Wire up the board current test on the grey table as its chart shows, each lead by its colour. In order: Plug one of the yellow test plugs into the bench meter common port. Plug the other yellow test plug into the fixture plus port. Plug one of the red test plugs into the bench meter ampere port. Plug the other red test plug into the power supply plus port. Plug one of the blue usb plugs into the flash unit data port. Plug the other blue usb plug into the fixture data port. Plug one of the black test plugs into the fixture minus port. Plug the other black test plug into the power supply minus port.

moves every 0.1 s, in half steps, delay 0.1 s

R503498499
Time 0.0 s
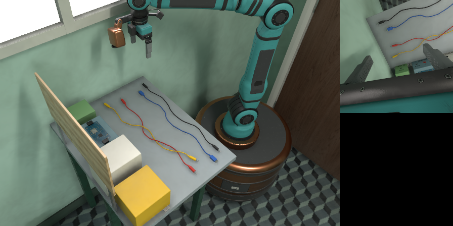C548 R474686506500600500557500418110

E494510
E480536
E461569
E446596
E440604
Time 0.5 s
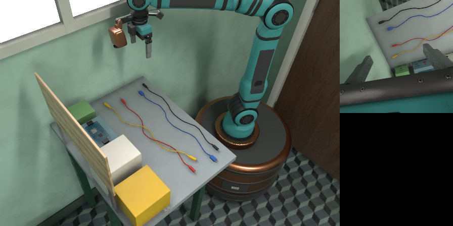C548 R474686506500600500557500418110

E448591
E466559
hold
hold
hold
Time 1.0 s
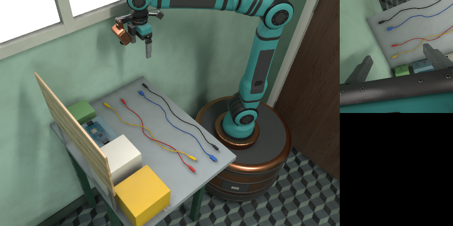C548 R474686506500600500557500418110

hold
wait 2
R511506488498492503496
R520516470495482507485
R539534442490464510500
R555550417486448515488
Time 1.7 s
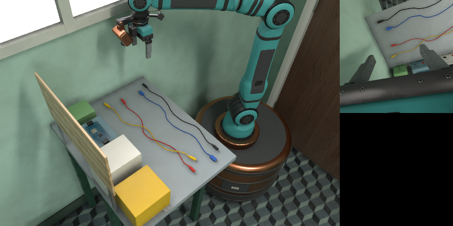C548 R475687504499600499560500420095

R568564398480434517500
R575570388476428518487
R576574384471424516500
R576576382470424512488
R578576383469424509500
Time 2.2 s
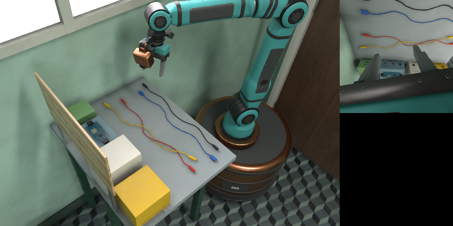C548 R488701483491598483590500456070

R578576385468424505487
R578576385467424502500
R577576386468424498488
R577576386468424494500
R577574388469424491492
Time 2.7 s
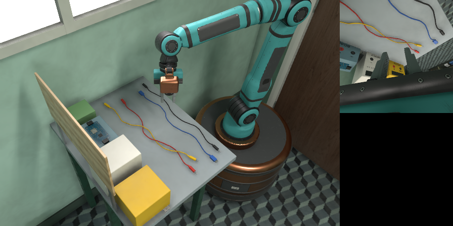C548 R505718458504592460599500511033

R574574391472426488500
R570574397474428484500
R565572405476432484500
R559570412478436482500
R554566420482442481500
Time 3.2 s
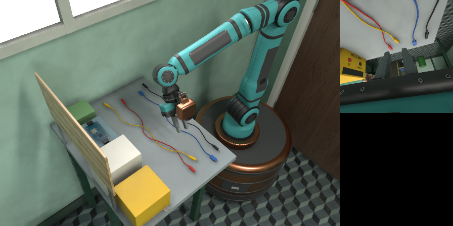C548 R520734435535581454579500561025

R547560429484448482497
R537546445489458485497
R528532461491470489500
R515516480495482493500
hold
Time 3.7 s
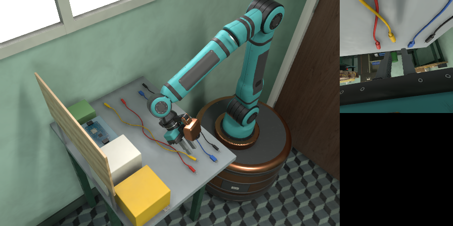C548 R529746421559572463553500585022

hold
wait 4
R503496501
hold
hold
R501508502
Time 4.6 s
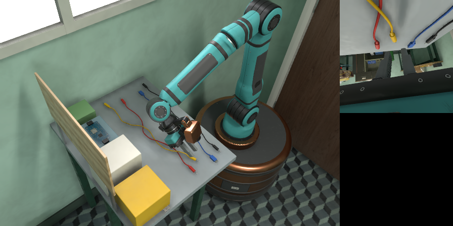C548 R530747419561571465550500587022

R501520502
R501534502
R503540501
R503536501
R501526502
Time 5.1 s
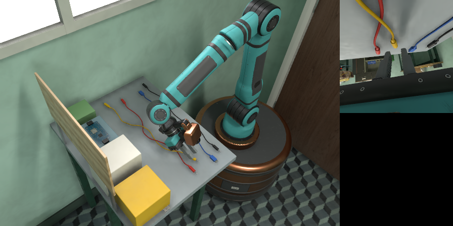C548 R530752419562571465550500587022

R501514502
hold
hold
hold
R501498502500502500478
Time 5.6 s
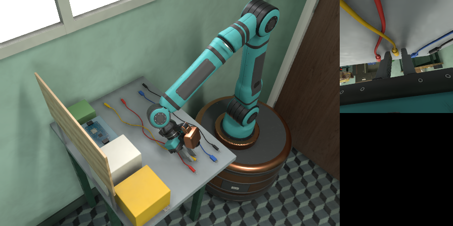C548 R530756419561571465550500587022

hold
hold
hold
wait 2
R501486502
R500476500500502500500
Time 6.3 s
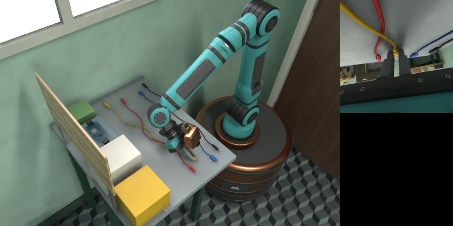C548 R530756419561571464550500586011

R499460494500512500500
R495452487500526500500
R489452474500546500500
R484458465498566501500
R480466457498580501500
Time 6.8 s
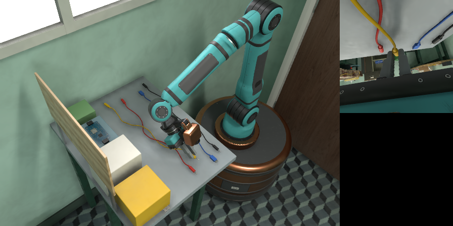C548 R529749417556571457561499579011

R477468456499586501500
R474470456499588502500
R476472456499590502500
R474478455499590502500
R476486457499590502500
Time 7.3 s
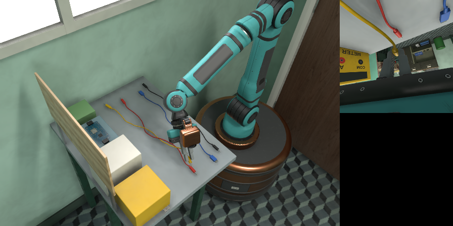C548 R524742408521571433596499530011

R476496460500582502500
R479502463500574502500
R481504468498564502500
R484504472498554502500
R487502477499546502500
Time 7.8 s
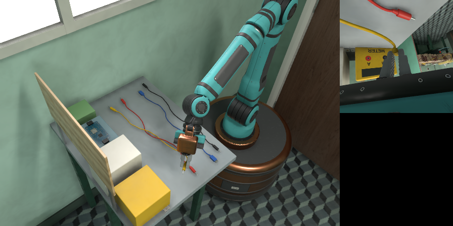C548 R519742399480571433596499471011

R489502478501542502500
R491502480500538500500
R490504481500536500500
R487506480498536501500
R484506477498538501500
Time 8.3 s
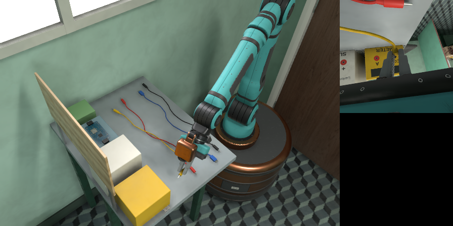C548 R516743394460571442582500443011

R478508471498536501500
R468512466498530501500
R465516467499520501500
R470516474500512500500
R481508485
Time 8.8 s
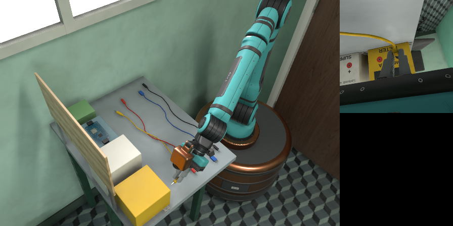C548 R511746387448571452567500426011

hold
hold
hold
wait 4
R494498498
R491496492
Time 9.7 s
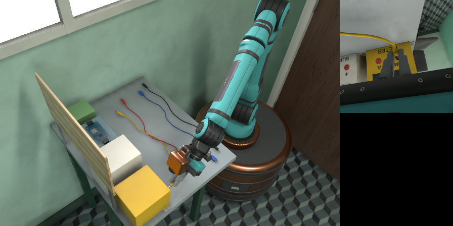C548 R508747385447571454565500424011

R485496487
R483496486
R482496487
R482498487
R482498487499502502500
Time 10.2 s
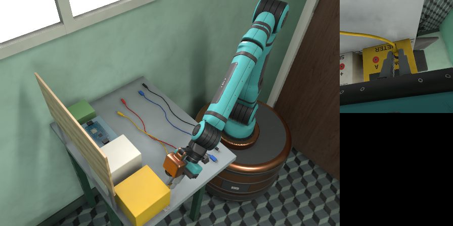C548 R505747382447571454565500424011

R483498486
R483498486
R485498487
R486498488
R489498491
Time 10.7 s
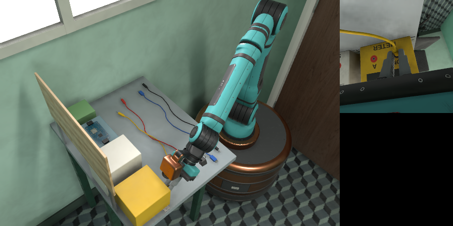C548 R502747380446571455564500424011

R498498499
R503498503
R505498504
hold
hold
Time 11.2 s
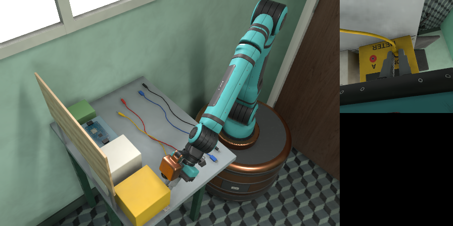C548 R502747380446570454565500424011

R503496503501500498512
hold
hold
R502498504
R502498504
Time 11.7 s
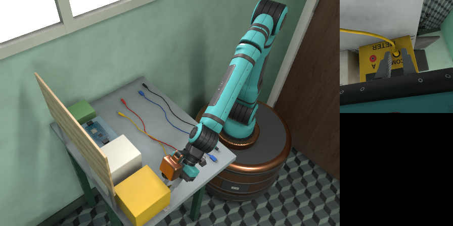C548 R502747380446571454565500424023

R505492507
R509482511
R516468521
R519456537499506502500
R507456566499518502500
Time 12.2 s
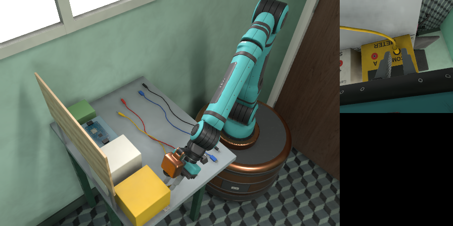C548 R504744382446571454565500424023

R492462595500532500500
R469474623500548500500
R451484642500558500500
R433490649502564501500
R421494648502568501500
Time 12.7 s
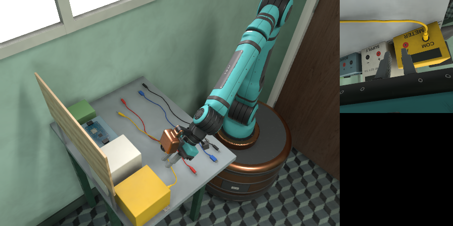C548 R499738405435571471540499408023

R409498643502568501500
R402500639502568501500
R396500637502568500500
R397502636502568500500
R398500635502568502500
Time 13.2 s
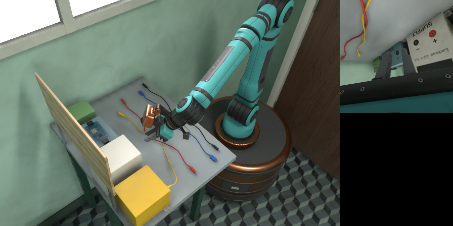C548 R479738435430571505492499400023

R403502634502568502500
R409502628502564501500
R416504624503560501500
R427502614503556501500
R437502604503550501500
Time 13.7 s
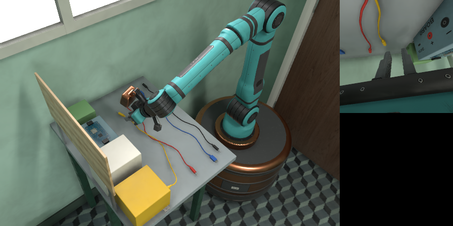C548 R459739462440571536448499415023

R453500580503538501500
R466500557501528502500
R482500531
hold
hold
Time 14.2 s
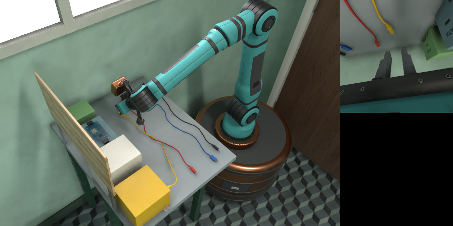C548 R451740476450571550430500429023

hold
R500510503500494500500
R499524507500486500500
R499544513500476500500
R498558516500470500500
R499562511500474500500
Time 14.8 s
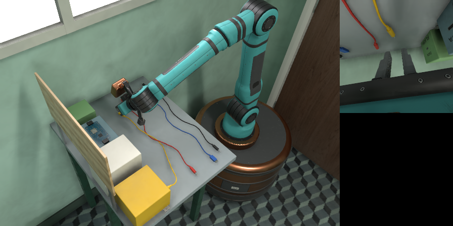C548 R450744477447571547434500425023

R499556506500484500500
R501542502500492500500
R501530502
R501516502
hold
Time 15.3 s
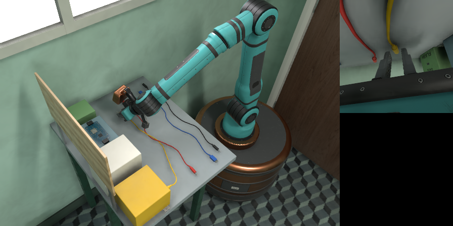C548 R450755478441570540444500417023

hold
hold
R503496501500500500477
hold
hold
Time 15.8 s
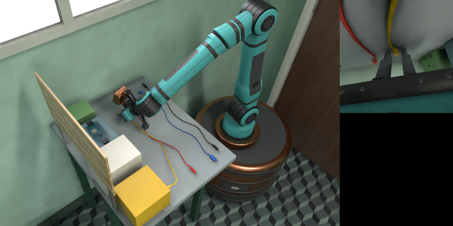C548 R450756479441571540444500417012

hold
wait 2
R501488502
R503478501
R504462495500490500500
R507452488500478500500
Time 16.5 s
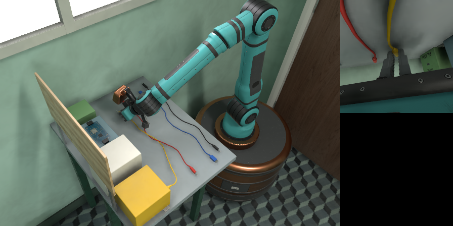C548 R450754479441571540444500417011

R512446478500458500500
R516448469498442501500
R521454462498428501500
R522462458498422501500
R521472458498424501500
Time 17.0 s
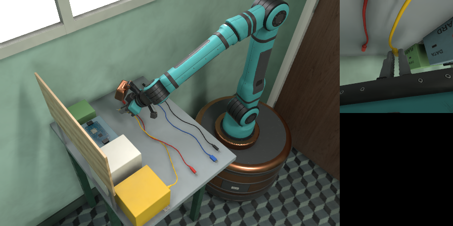C548 R452744473431571516478501403011

R518482460498430500500
R514490463498440500500
R512496464498446500500
R511500467498452500500
R509504467498454500500
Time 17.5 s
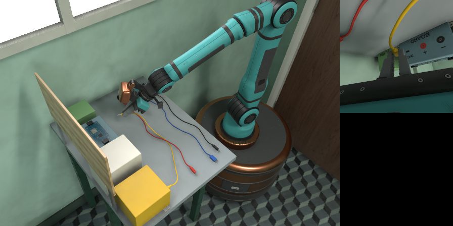C548 R456742464432571483525500403011

R509506469499458502500
R505508468499458502500
R503512464499456502500
R496514460498458499500
R485518459498466499500
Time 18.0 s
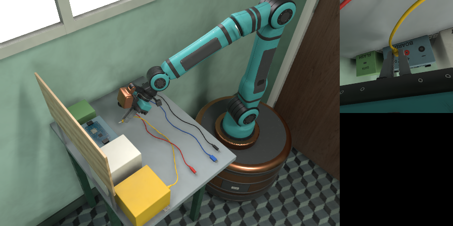C548 R456744457440571462554501416011

R478516461499478502500
R476514469499488502500
R484508479
hold
hold
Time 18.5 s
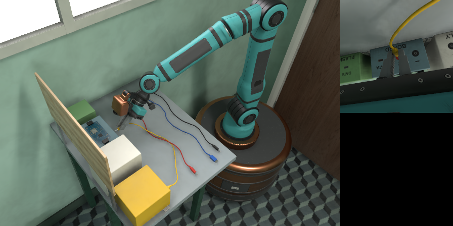C548 R452748451446571454564500423011

hold
R502498501
hold
R500498500
R495496496
R491496492
R486496488500498500500
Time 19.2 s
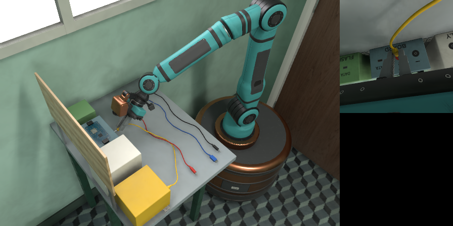C548 R451748450446570454564500423011

R486498486
R486498486
R486498485
R485498487
R483498486
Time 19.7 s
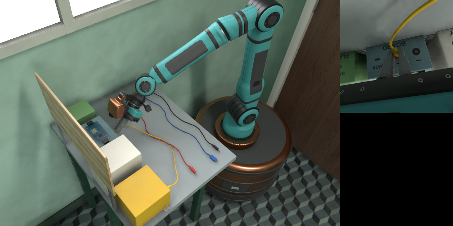C548 R448748447446571454565500424011

R483498486
R486498488
hold
R495498496
R502498501
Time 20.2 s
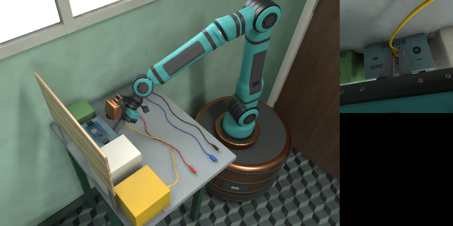C548 R446748446447571454565500424011

R503498503
R505498504
hold
hold
R504498501501500498512
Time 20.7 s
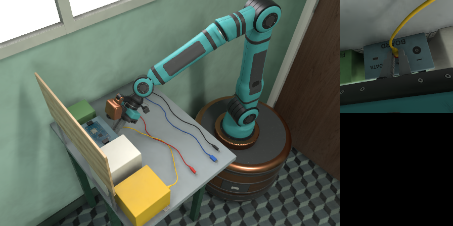C548 R446748446446570454565500424011

hold
hold
hold
R503494503
R506488505
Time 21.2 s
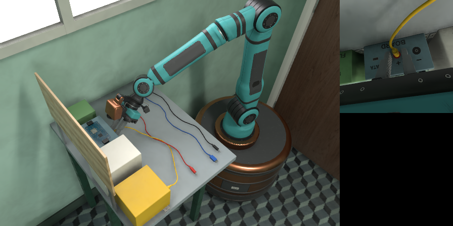C548 R447748446446571454565500424023

R515476510
R527464515499498502500
R546456511499488502500
R574456497500474500500
R599466476500456500500
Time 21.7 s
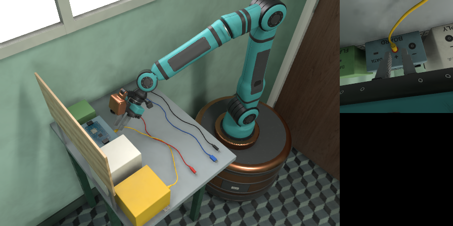C548 R452742448448570452568500426023

R624476453500440500500
R638486435500426500500
R642492423500420500500
R644494417499418498500
R643498413499418498500
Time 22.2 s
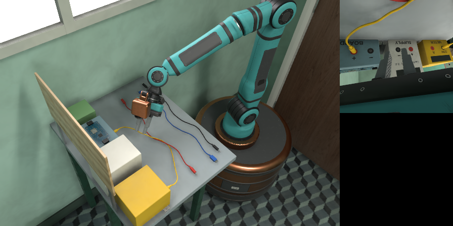C548 R478738436475571434594501465023

R643502413499418498500
R641506414498418498500
R636512418498420496500
R627520424498424496500
R616530433498430498500
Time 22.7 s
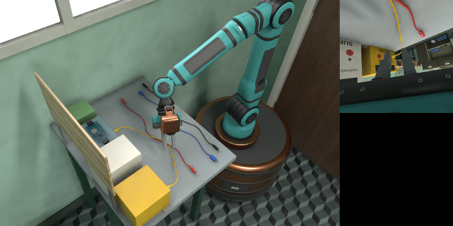C548 R508740418516571431597501523023

R603540443499436498500
R585542455499446497500
R565534466501458498500
R542522479501472498500
R521510491
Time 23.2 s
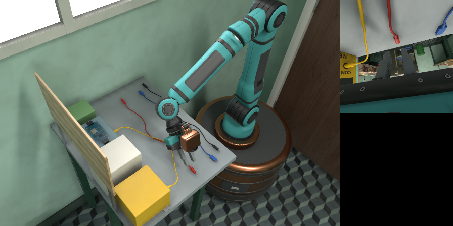C548 R527748407542571443580500560023

hold
hold
hold
R504508498500504500500
R505516497500506500500
R507528495500508500500
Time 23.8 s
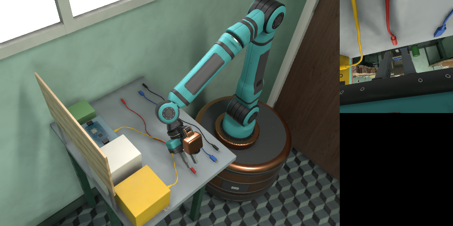C548 R528749406545571445578500563023

R505534497499508502500
R504532498
R503524500
hold
hold
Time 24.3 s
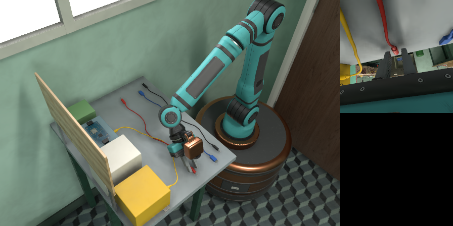C548 R529756405542571443581500559023

hold
R502498501500500500477
hold
hold
hold
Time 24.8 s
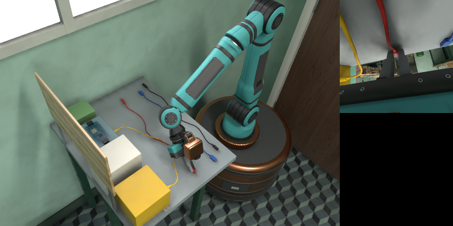C548 R529756405542571443581500559011

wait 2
R500490503
R499478502500502500500
R496464499500510500500
R490454497500520500500
R481452496500538500500
R472454496500556500500
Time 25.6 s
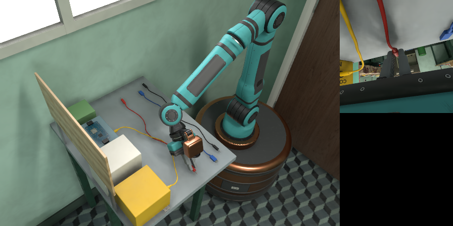C548 R528752405539571441583500555011

R465460493499570502500
R460464492499578502500
R456468493499580502500
R454474494498582502500
R454482493498580502500
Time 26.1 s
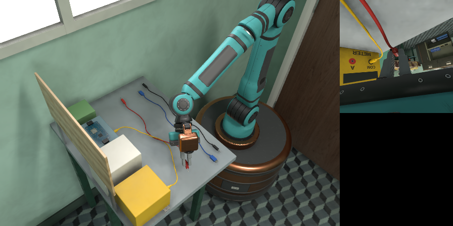C548 R521744403507571430600499510011

R456490495500576502500
R461498495500566502500
R466502496500558502500
R471504498499550503500
R474506496499544503500
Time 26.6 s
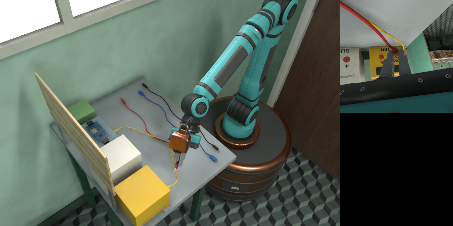C548 R511742402471571436591500458011

R476506497498540501500
R472508494500540500500
R470510492500540500500
R465514485501536502500
R458516478500526503500
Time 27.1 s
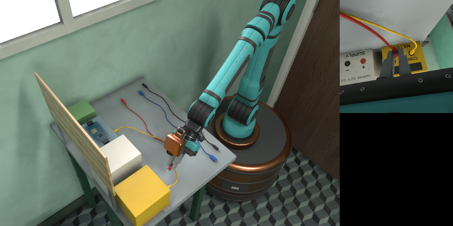C548 R506744401453571448574500432011

R462516476499516501500
R469514480
R484508488500504500500
hold
hold
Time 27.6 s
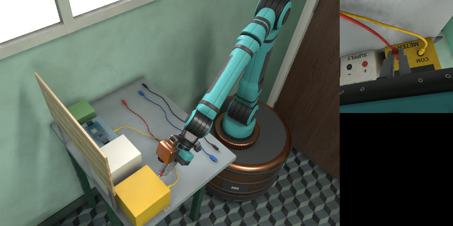C548 R498748396446571454565500424011

hold
hold
R496498499
R491496495
R486496491500502500500
R486496488
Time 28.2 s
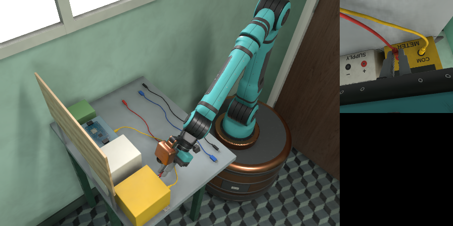C548 R497748395446571455564500424011

R485498487
R485498487
R485498487
R483498486
R483498486
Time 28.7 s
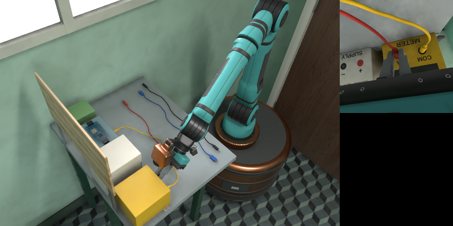C548 R494748392446571455564500423011

R485498487
hold
hold
R497498500
R502498504
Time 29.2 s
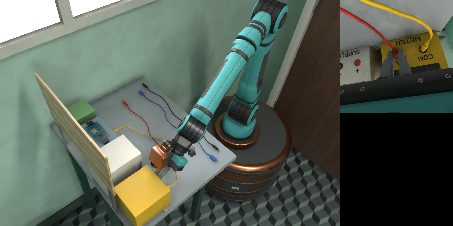C548 R493748391446572456564500423011

hold
hold
hold
R503498503500500500512
hold
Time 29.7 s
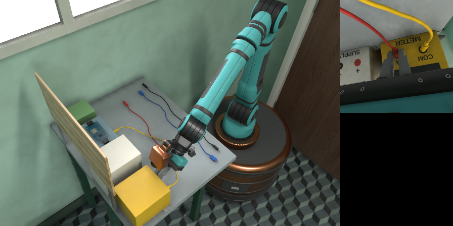C548 R493748391446571455564500423011

hold
R500496503
R503492505
R506486508
R513476516499502502500
R518464525499504502500
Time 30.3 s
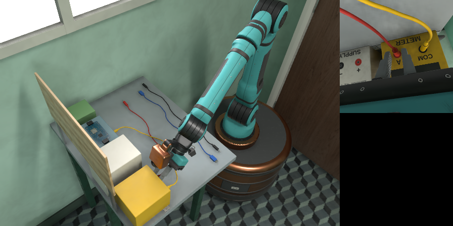C548 R493747392446571455564500423023

R515456548499514502500
R502456577499528502500
R482466608499544502500
R465476632499558502500
R449486647498568503500
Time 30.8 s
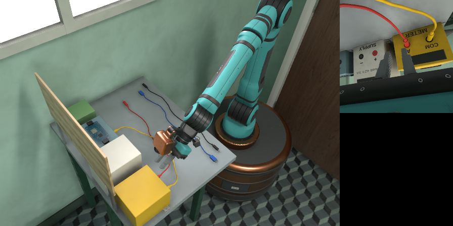C548 R494740403439570462553500415023

R440490655500574504500
R432494656500578504500
R429496653503578505500
R427500653503578505500
R428500652504576506500
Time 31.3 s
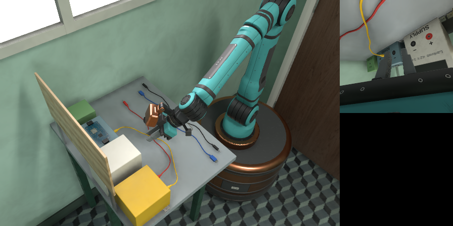C548 R482738435427569497503499400023

R428500653502576506500
R429500648503576506500
R432502645504574505500
R436504637503570503500
R442502628504566502500
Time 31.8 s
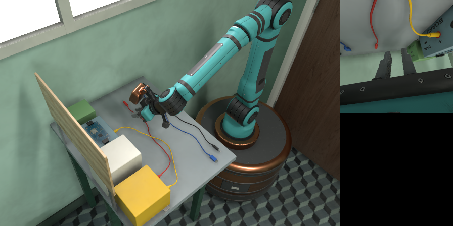C548 R466739467435566537450499413023

R449502618504560502500
R460502597504550502500
R471502574504538501500
R483500546504524501500
R492498524
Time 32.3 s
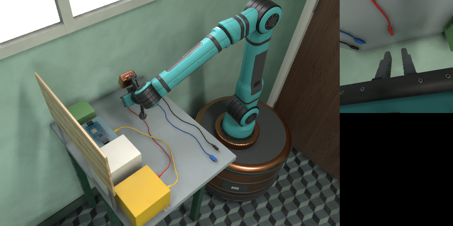C548 R456740490454565561420500440023

hold
hold
hold
R499512504500498500500
R497526508500496500500
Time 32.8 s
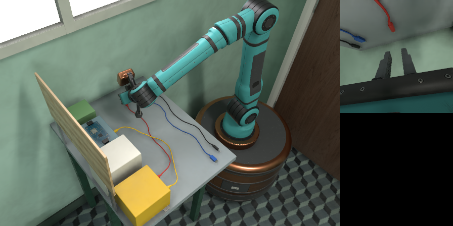C548 R454740493457564564417500445023

R495546511500492500500
R494558513500490500500
R495562511
R497556508
R499542504
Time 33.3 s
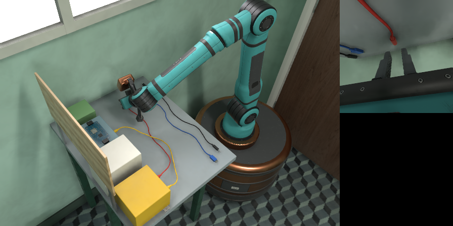C548 R453751496454564562420500440023

R502528501
R502516501
hold
hold
hold
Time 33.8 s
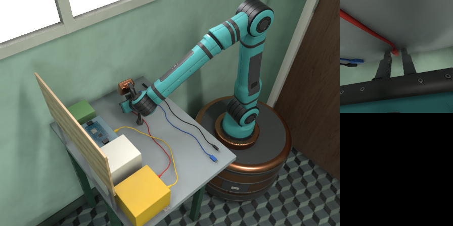C548 R453756496454564562420500440023

R503496500500498500477
hold
hold
R502498501
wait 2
R502488501
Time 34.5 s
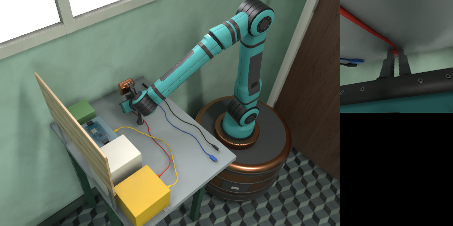C548 R453756496454564561420500440011

R502474497500498500500
R509456482500488500500
R520444460500476500500
R534438428499454502500
R546440400499436502500
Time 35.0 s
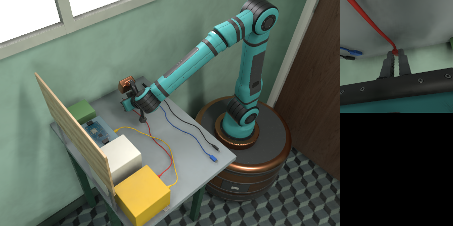C548 R455749492449564557426501433011

R556450379499422501500
R561462368497416500500
R565478362497412499500
R563490357497410499500
R565498357498410501500
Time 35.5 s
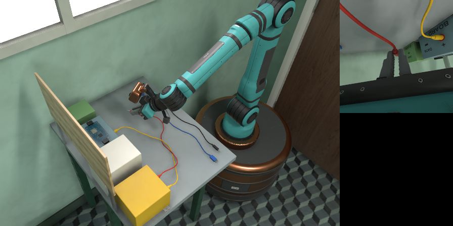C548 R466741465426564520474501403011

R567504356498412500500
R567506361498414500500
R564510368498418498500
R554510386496428497500
R541510404496442499500
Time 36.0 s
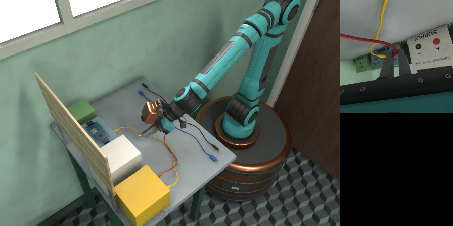C548 R480742436428565474536502407011

R531510420496452498500
R516514429497462501500
R499518433497470501500
R488520445497480500500
R482516461
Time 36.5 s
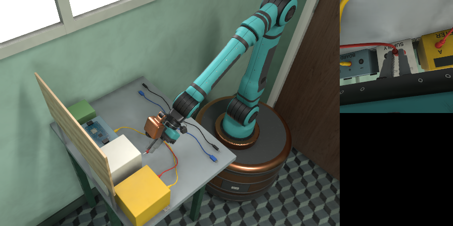C548 R484746419440564452563500422011

R488510480
R494502492
hold
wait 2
R497498497
R492498494
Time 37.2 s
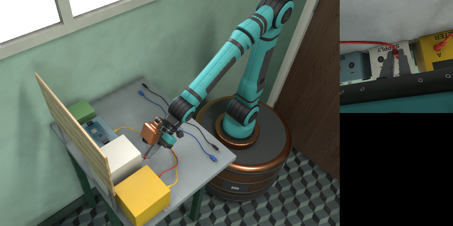C548 R482748415442564450565500424011

R488498490
R486498488
R485498487
R485498487
R485498487
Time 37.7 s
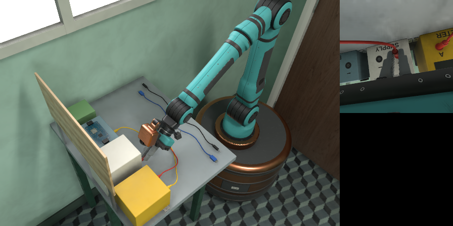C548 R479748413442564450565500424011

R483498486
R483498486
R485498487
hold
hold
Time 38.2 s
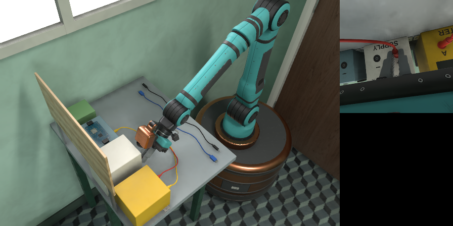C548 R477748411442565451565500424011

R498498499
R503498503
hold
hold
R503498503
hold
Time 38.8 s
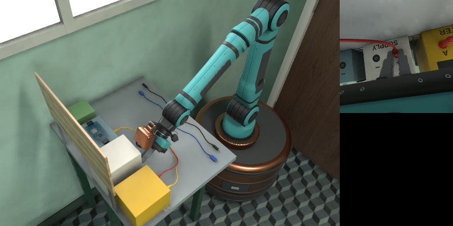C548 R476748410442564450565500424011

hold
R503498503500500500516
hold
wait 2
R503494503
R508488506
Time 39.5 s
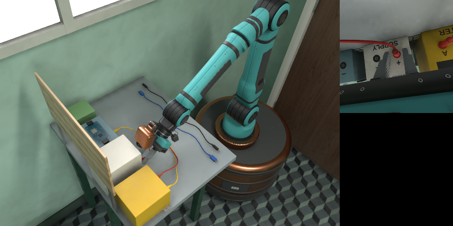C548 R477748410442564450565500424027

R514476514
R521464525500502500500
R521458544501510498500
R514458570501522498500
R505466595501536498500
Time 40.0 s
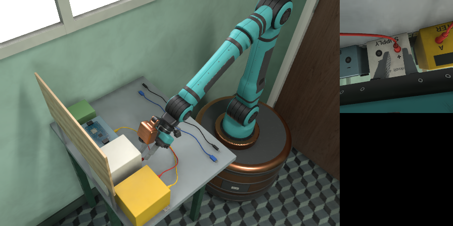C548 R479743414441564451564500423027

R494474616501548498500
R487482632504558498500
R484490646504566498500
R484492656504570497500
R482496662501574498500
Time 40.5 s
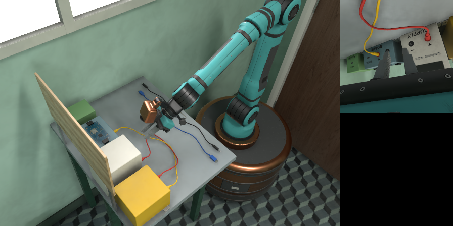C548 R479738438430566474534500406027

R482500664500574498500
R483502665503574496500
R484504664502574496500
R485504662502572496500
R486510655501572496500
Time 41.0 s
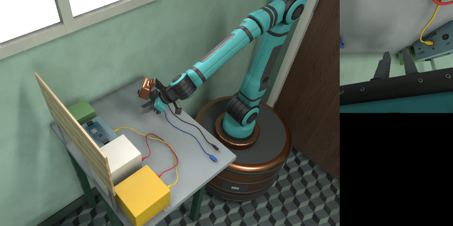C548 R475738473428568513482499402027

R489520645501568496500
R490530632501564497500
R491540618501558497500
R494542603501550497500
R495536578500540497500
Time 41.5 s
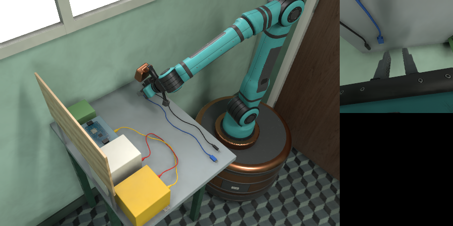C548 R472743503444570544438499421027

R498524554501528499500
R499512530501516499500
hold
hold
hold
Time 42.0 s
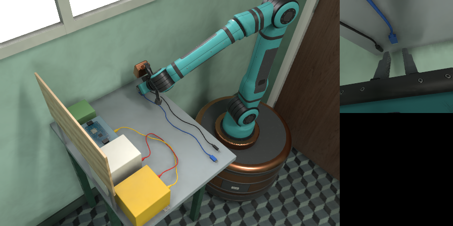C548 R471749514454571554424500435027

hold
hold
R503498500
hold
hold
R503498500
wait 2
R502500501
R502506501
R502516501
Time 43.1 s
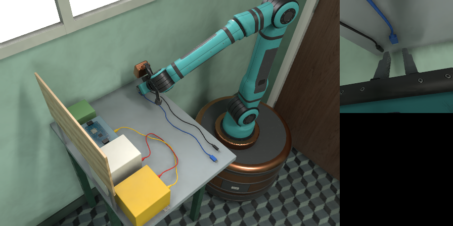C548 R471749514455571554424500435027

R502526501
R500534500
R500530500
R501524498
hold
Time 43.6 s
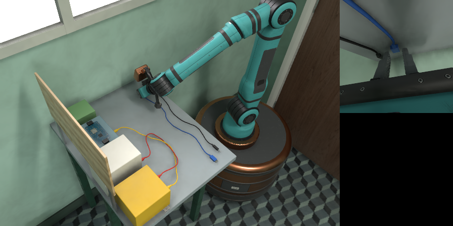C548 R471755514455571554424500435027

hold
R502498501
R502498501499500502473
hold
hold
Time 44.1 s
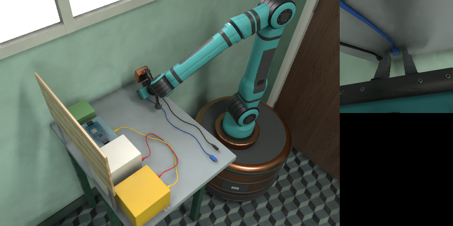C548 R471756514454571554424500435016

hold
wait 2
R502488501
R500476500500498500500
R492458494500490500500
R483446486500476500500
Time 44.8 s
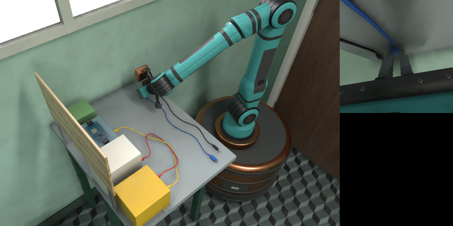C548 R470754514454571553424500435015

R464440474500456500500
R449442463500438500500
R437450455500424500500
R432460451498418501500
R434474451499422503500
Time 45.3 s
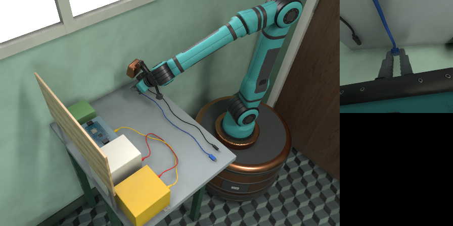C548 R461743507438572533454501411015

R438484453497428503500
R445494458499438502500
R452498463498446502500
R457498468498452502500
R459500471498454502500
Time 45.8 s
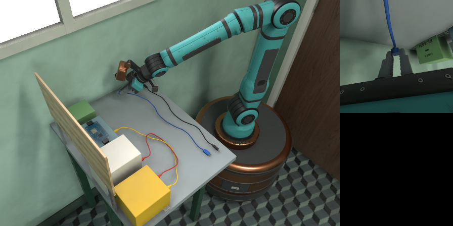C548 R449741498430571500501501400015

R463500472498456502500
R463502472500458500500
R463502471500458500500
R460504468500456500500
R455508463498450501500
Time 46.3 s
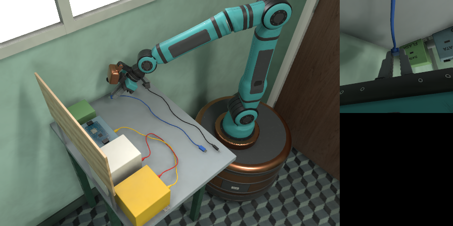C548 R440742492434571478532500405015

R446510456497444501500
R442516453497450501500
R443520454499462502500
R457518461499478502500
R470514470
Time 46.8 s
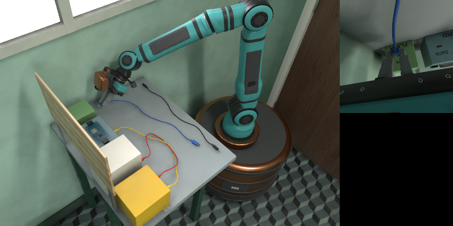C548 R428746483445571456562500421015

R485506483
hold
hold
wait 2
R498496496
R494496492
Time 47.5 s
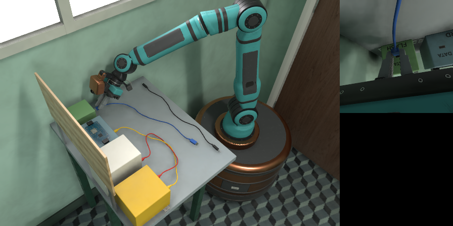C548 R425747480446571455564500423015

R489496488500498500500
R487498487
R485498487
R483498486
R485498487
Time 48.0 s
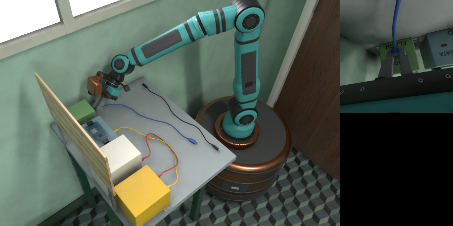C548 R422747478446571454565500424015

R486498486
R488498487
R492498491
R500498497
R504498501
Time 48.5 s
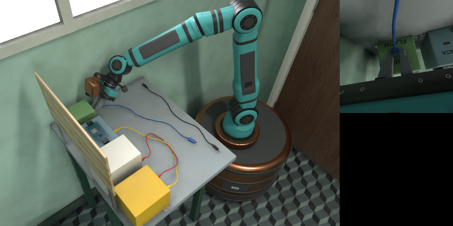C548 R421747476447572455565500424015

R506498502
hold
hold
R504498501500500500512
hold
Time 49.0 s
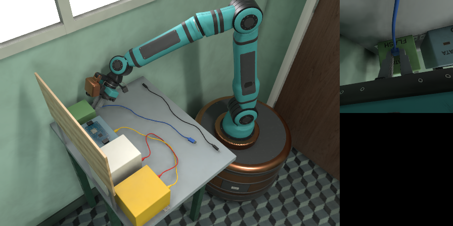C548 R421747476446570454564500424015

hold
hold
R504494501
R507488504
R514480509
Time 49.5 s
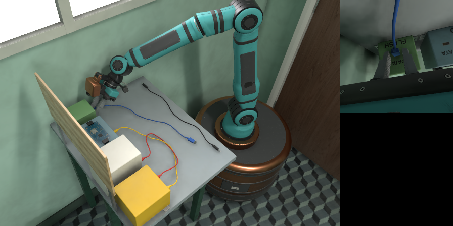C548 R421747477446571454564500424027

R525468513500496500500
R541458514500492500500
R571456500500476500500
R601462482500460500500
R629474462500444500500
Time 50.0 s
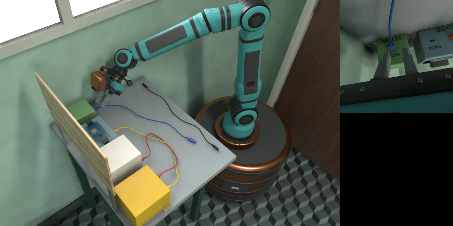C548 R430740478450571450570500429027

R649484448500432500500
R659490440500424500500
R664496438499420498500
R665498437499420498500
R665500440499420498500
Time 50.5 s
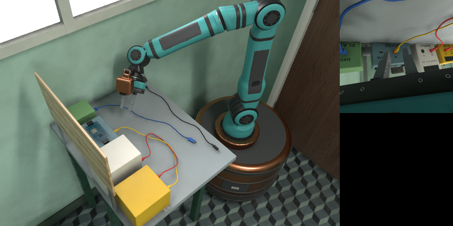C548 R461738467480571432596501472027

R667500440500420498500
R666502440500420498500
R663504441500420498500
R660508446500422498500
R648518450499424498500
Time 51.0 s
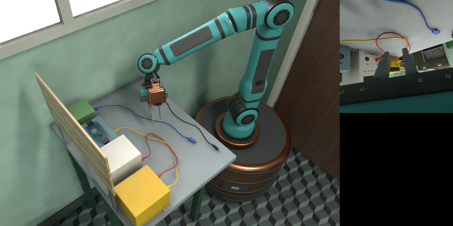C548 R496739454520571433596501529027

R636528455499430497500
R623538459499436497500
R608542465499442497500
R585534472500454497500
R560526482501468499500
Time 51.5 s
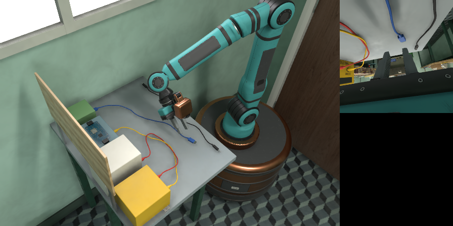C548 R523746445549571450571501570027

R534514490501482499500
hold
hold
R503498500
hold
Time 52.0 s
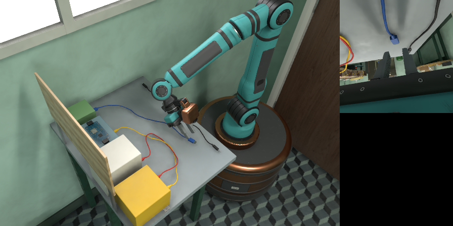C548 R528749443555571456563500578027

R503500500
R504506499500498500500
R506516498500494500500
R509526498500492500500
R509534498
R507532500498496501500
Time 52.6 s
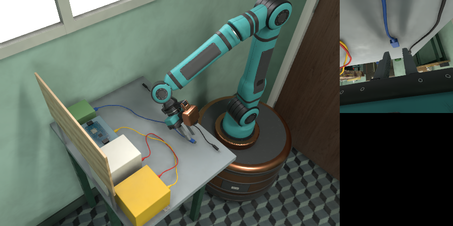C548 R529752443557571458560500580027

R504524499
hold
hold
hold
R501498502500500500473
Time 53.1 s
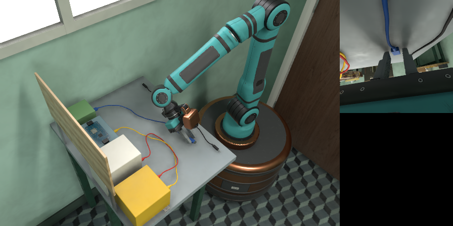C548 R530756442557571458559500581027

hold
hold
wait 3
R501490502
R498478501500502500500
R486460505500510500500
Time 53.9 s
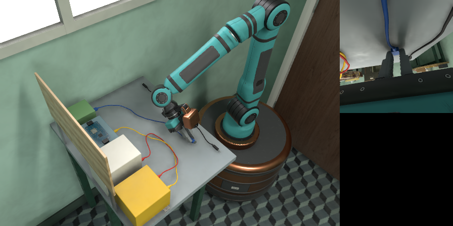C548 R530755442557571458559500581015

R469448508500522500500
R439444516500540500500
R414446521500558500500
R391452527500572500500
R380460529500580500500
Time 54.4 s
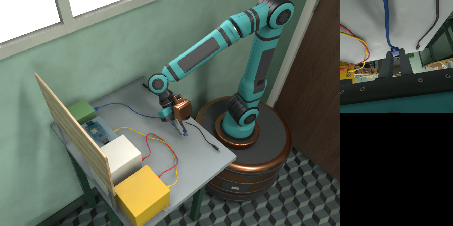C548 R518745445545571445578499563015

R373472532499584502500
R370484533501584503500
R367492535501586503500
R367498535501586502500
R366502537500586502500
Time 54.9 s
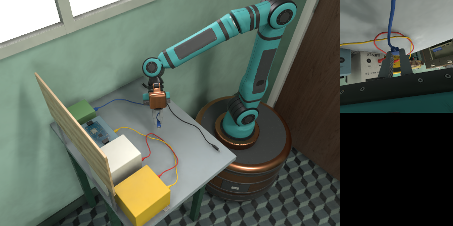C548 R491741452506571430600499507015

R368504537500586502500
R368506538500586502500
R369508537501584504500
R373510532501578504500
R382514525502570504500
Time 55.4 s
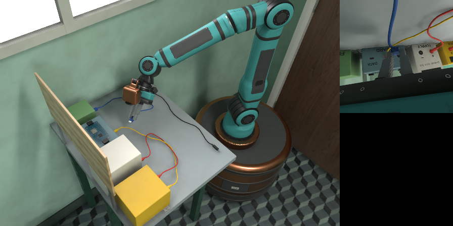C548 R462742460464571439585499447015

R401518508501554502500
R423520493501536502500
R449518483
R469514483
R486506488500502503500
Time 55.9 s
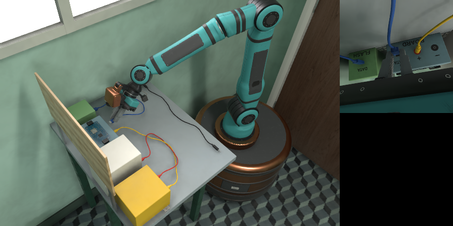C548 R444747460447571454565499424015

R495500493
hold
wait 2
R497498497
R492496494
R488496490500502500500
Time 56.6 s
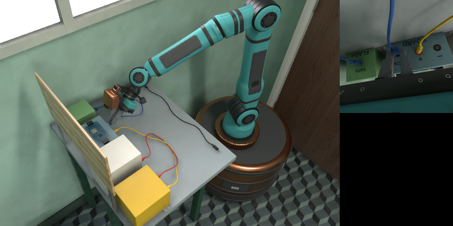C548 R442747459446571454564500423015

R486498486
R486498486
R484498484
R486498486
R486498486
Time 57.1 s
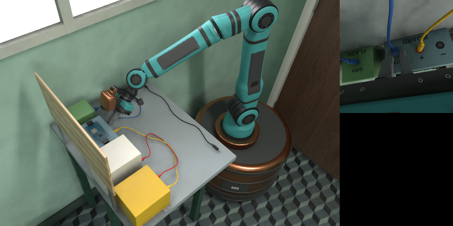C548 R439747457446571455564500423015

R486498489
R492498494
R498498499
R503498503
hold
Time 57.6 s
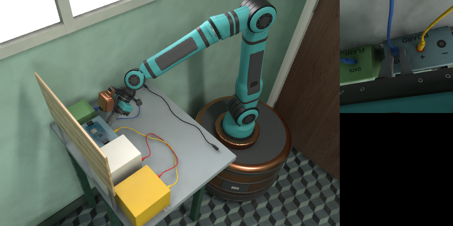C548 R438747456446571455564500423015

R504498501
R504498501
hold
hold
R504498501501500498510
R504498501501500498508
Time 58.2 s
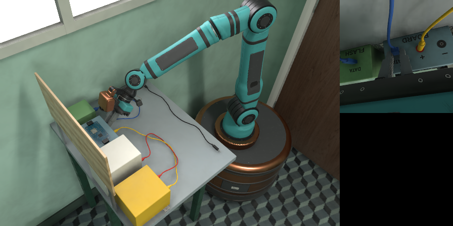C548 R438747456445570455564500423015

hold
hold
R503494503
R508486506
R516474516
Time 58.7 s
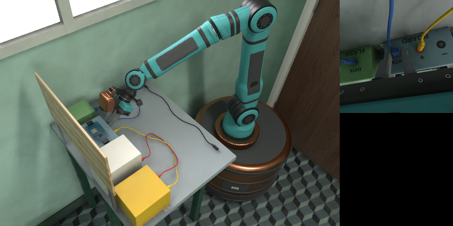C548 R438747456446571455564500423023

R527460524500504500500
R535456542500514500500
R543460564500530500500
R545470579500542500500
R544482583500550500500
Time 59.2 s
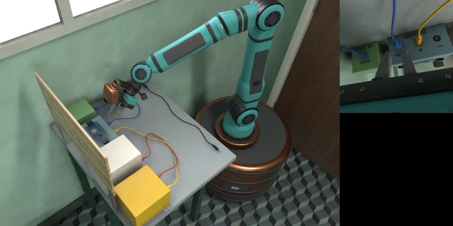C548 R444740463443571459558500418023

R539490582502552501500
R538494580502552501500
R536496580502552501500
R538498582500554500500
R540500588502556500500
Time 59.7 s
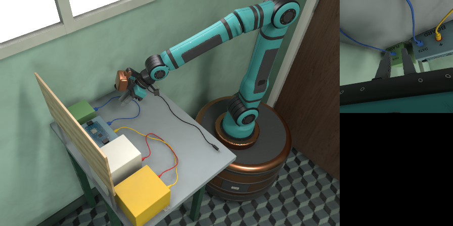C548 R452738480432571483524500403023

R545500597502560500500
R551500609502570500500
R556502620502578500500
R559510625502584502500
R558522622502584502500
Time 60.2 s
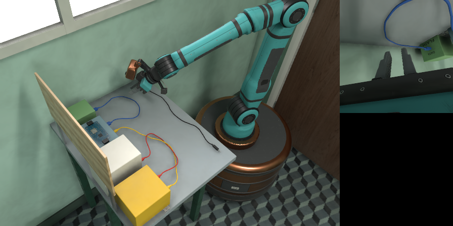C548 R462739501431571515478499402023

R555536612503580501500
R550544598502572499500
R540542575503556498500
R528534552503540497500
R517518529501524499500
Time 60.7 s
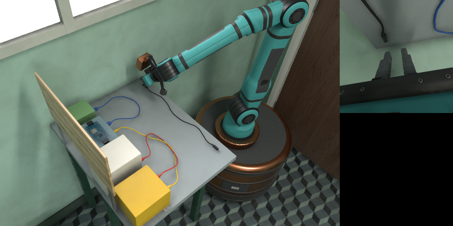C548 R473746524449571548431499428023

hold
R505500504
hold
hold
R502506501
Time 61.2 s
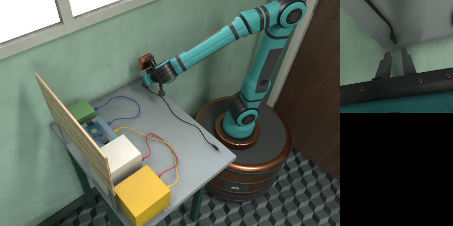C548 R475749527455571554423500436023

R500516500
R499530502500498500500
R500536500
R502532501
R502522501
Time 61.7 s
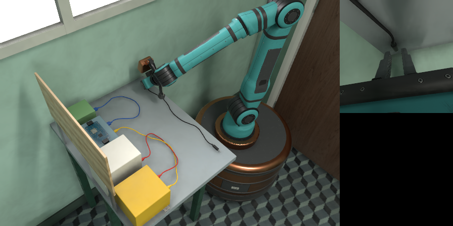C548 R474754528454571554424500435023

R502510501
hold
hold
R503498500500500500477
hold
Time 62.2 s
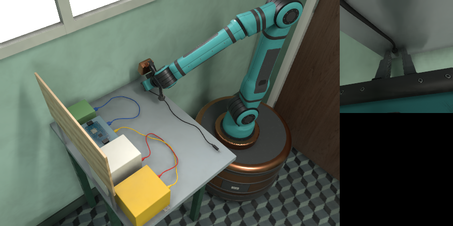C548 R474756528454571553424500435023

hold
hold
hold
hold
hold
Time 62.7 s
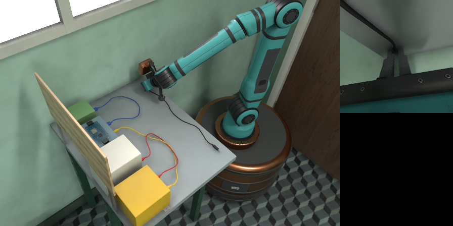C548 R474756528454571554424500435011

R500488500
R501474496502496501500
R498456480502486501500
R497442455500474500500
R490438418500454500500
R486440388500436500500
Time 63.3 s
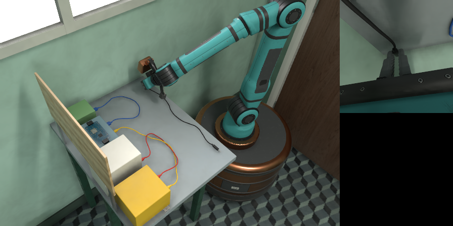C548 R474750525451571551428500430011

R483452365499422501500
R483462351498414501500
R483478344498412501500
R484490345498412501500
R484500353496418501500
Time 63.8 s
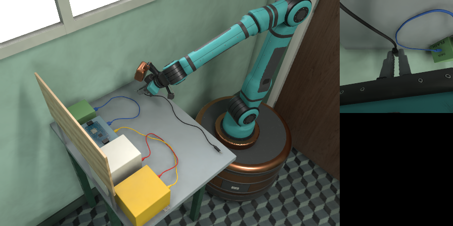C548 R470741497432571519475501403011

R486504365496424501500
R489504380496432500500
R491504395498440500500
R491504404498446500500
R490508405498448501500
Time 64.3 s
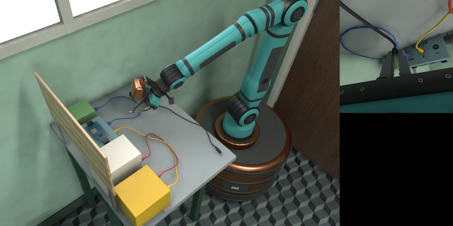C548 R467742468432571481528501404011

R489512404497448501500
R482516406497452501500
R473520414498462499500
R468522429498474499500
R471520451
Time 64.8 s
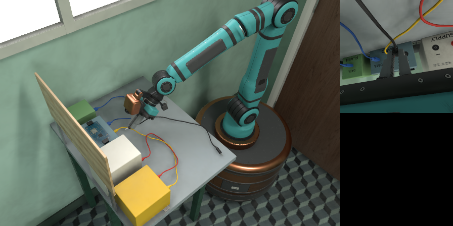C548 R464745449443571458560501420011

R480512474
R491504489499498502500
hold
hold
hold
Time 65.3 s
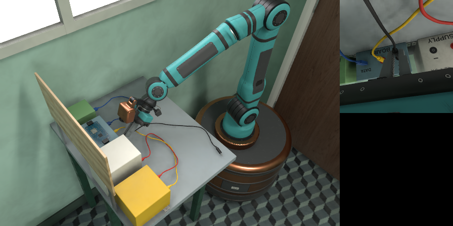C548 R459748442446571454565500424011

R495498496
R489496491
R483496486
R483498483
R481498482
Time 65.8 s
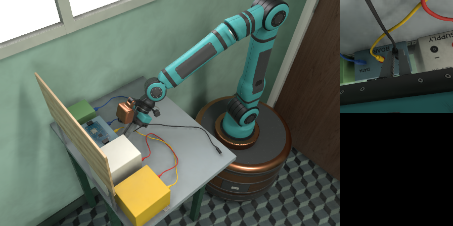C548 R458748441446571454565500424011

R481498482
R482498484
R482498484
R486498488
R489498491499500502500
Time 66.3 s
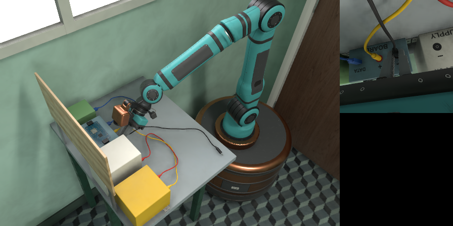C548 R454748438447571455565500424011

R498498499
R503498503
R506498502
hold
hold
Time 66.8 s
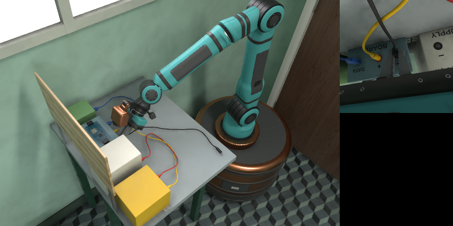C548 R454748437446571454565500424011

R503498503500500500512
hold
hold
hold
R504496501
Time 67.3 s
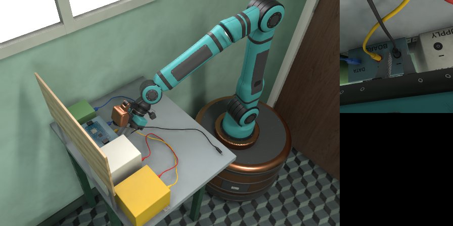C548 R454748437446571454565500424023

R507490504
R512482508
R522470514500498500500
R535460517500494500500
R562458514499484502500
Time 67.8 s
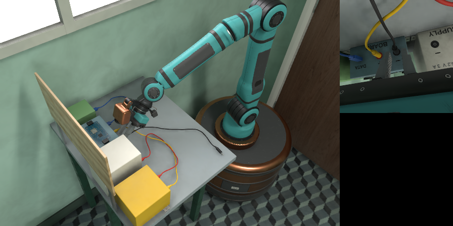C548 R456745439446571454565500424023

R590460507499472502500
R620470496499456501500
R640480487497444500500
R654488481496436501500
R659494480496434501500
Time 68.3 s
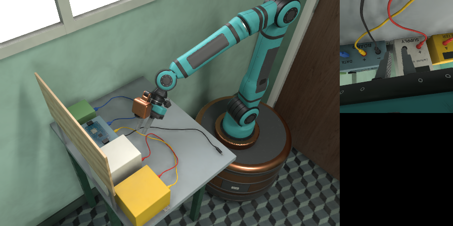C548 R478738439460570441583500444023

R663496479494432501500
R663498480496432500500
R663500480496432499500
R662502480496432499500
R659504482496434499500
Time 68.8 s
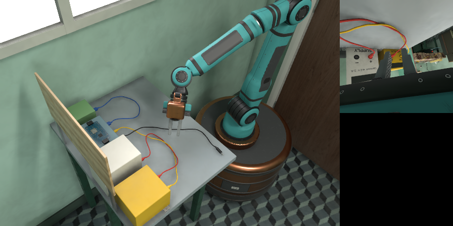C548 R513738434492568427599501490023

R655510484496434496500
R645518485496438496500
R635530487497440495500
R620538489497446497500
R604540492497452497500
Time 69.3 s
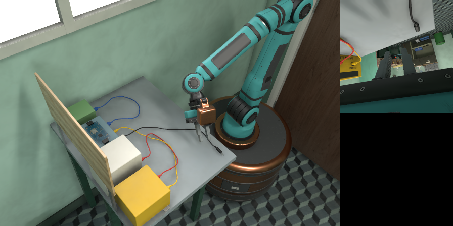C548 R544742431526566429594501535023

R580534495497462497500
R556524495499474497500
R532514497499486497500
hold
hold
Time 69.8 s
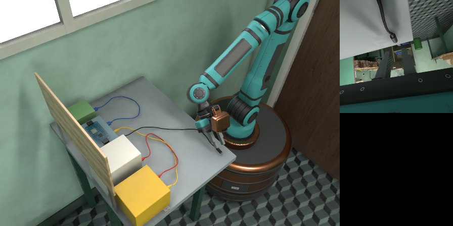C548 R558748429542564436584500555023

R502498501500498500500
hold
R502500501
R502506501
R501516503500498500500
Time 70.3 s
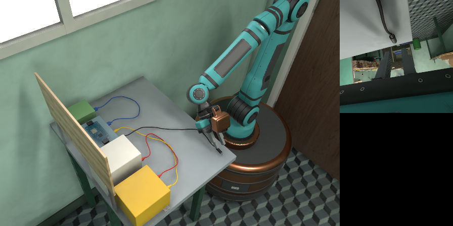C548 R558749429542564436583500555023

R499528502
R499534502
R500532500
R502522501
R503512502
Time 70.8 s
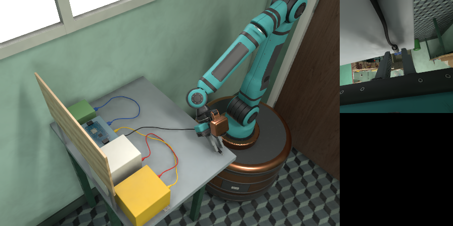C548 R558755429543564437583500556023

hold
hold
hold
R500498500500500500477
hold
hold
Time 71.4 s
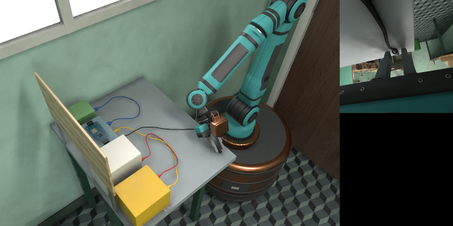C548 R558756429543564437583500556022

hold
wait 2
R501490503
R499478502
R484460502500508500500
R466448501500520500500
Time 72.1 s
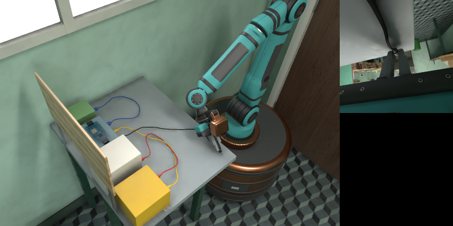C548 R557754429543564437583500556011

R432440501500538500500
R404440499499556502500
R377450499499568502500
R365460500499576502500
R357474500499578502500
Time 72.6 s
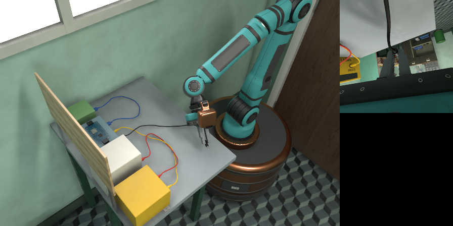C548 R540743429520564426597499525011

R355488501500580502500
R351498502500580502500
R350502503500582502500
R351506502500582502500
R355510502502578501500
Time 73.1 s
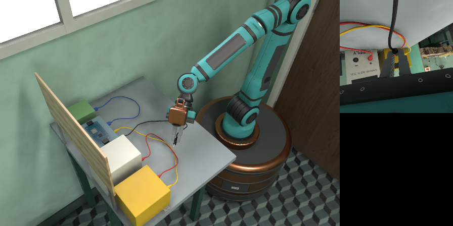C548 R508741429476564427595499468011

R373510500502568504500
R392512498502556504500
R409514495499546503500
R422516486500534503500
R431520479500524503500
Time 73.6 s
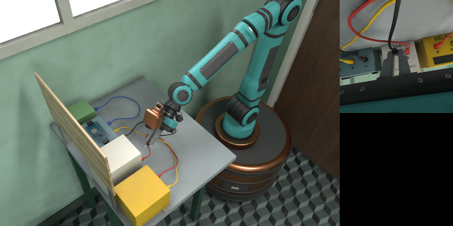C548 R483744429447565445571499430010

R450518477500514503500
R470512483
R487506491
hold
hold
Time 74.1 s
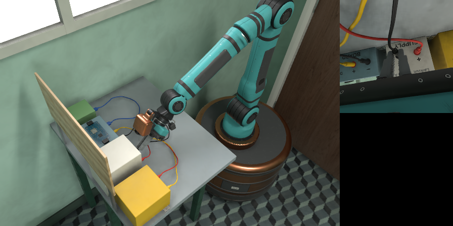C548 R474747425442564450565500424010

hold
R497498497
R492496493500502500500
R489496488
R488496487
R486498486
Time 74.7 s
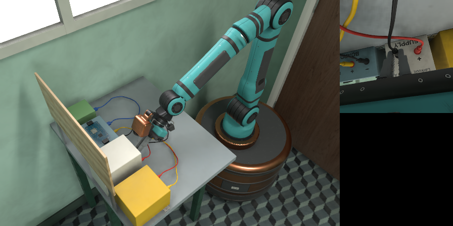C548 R472747423441564451565500424010

R485498487
R483498486
R483498486
R483498486
R485498487
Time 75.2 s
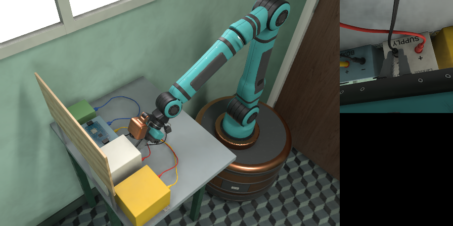C548 R469747421442565451565500424011

hold
hold
R498498499
R503498503
R505498504
hold
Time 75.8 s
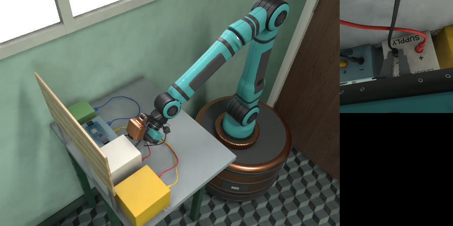C548 R468747420442565451565500424011

hold
R503498503500500500520
hold
hold
hold
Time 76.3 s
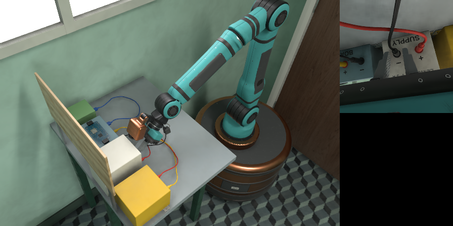C548 R468748420441564450565500424031

R502496501
R505492504
R511484509
R518470516
R526456522500500500506
R535438530
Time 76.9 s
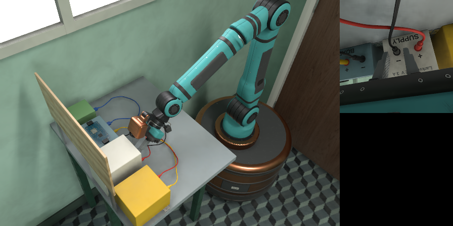C548 R470745421441564451565500424031

R543424536500500500515
R549410541
R553402545500500500510
R553400545
R550406543500500500503
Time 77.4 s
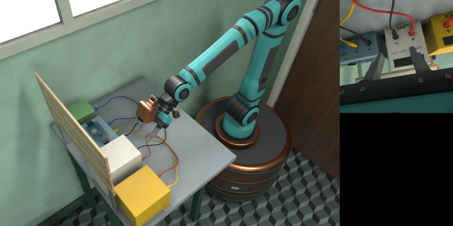C548 R479730429441564450565500424057

R540424534
R527446523
R515470513
hold
hold
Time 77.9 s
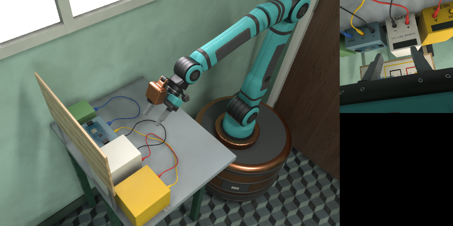C548 R486715435441564450565500424060

hold
hold
hold
hold
hold
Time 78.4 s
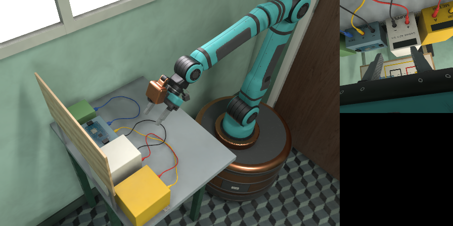C548 R487714435441564450565500424060

hold
hold
hold
hold
hold
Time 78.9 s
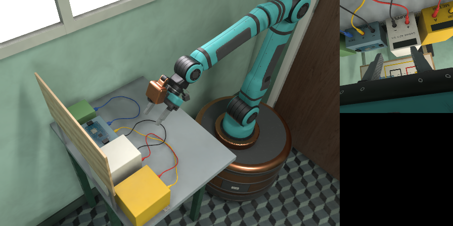C548 R487714435441564450565500424060

done
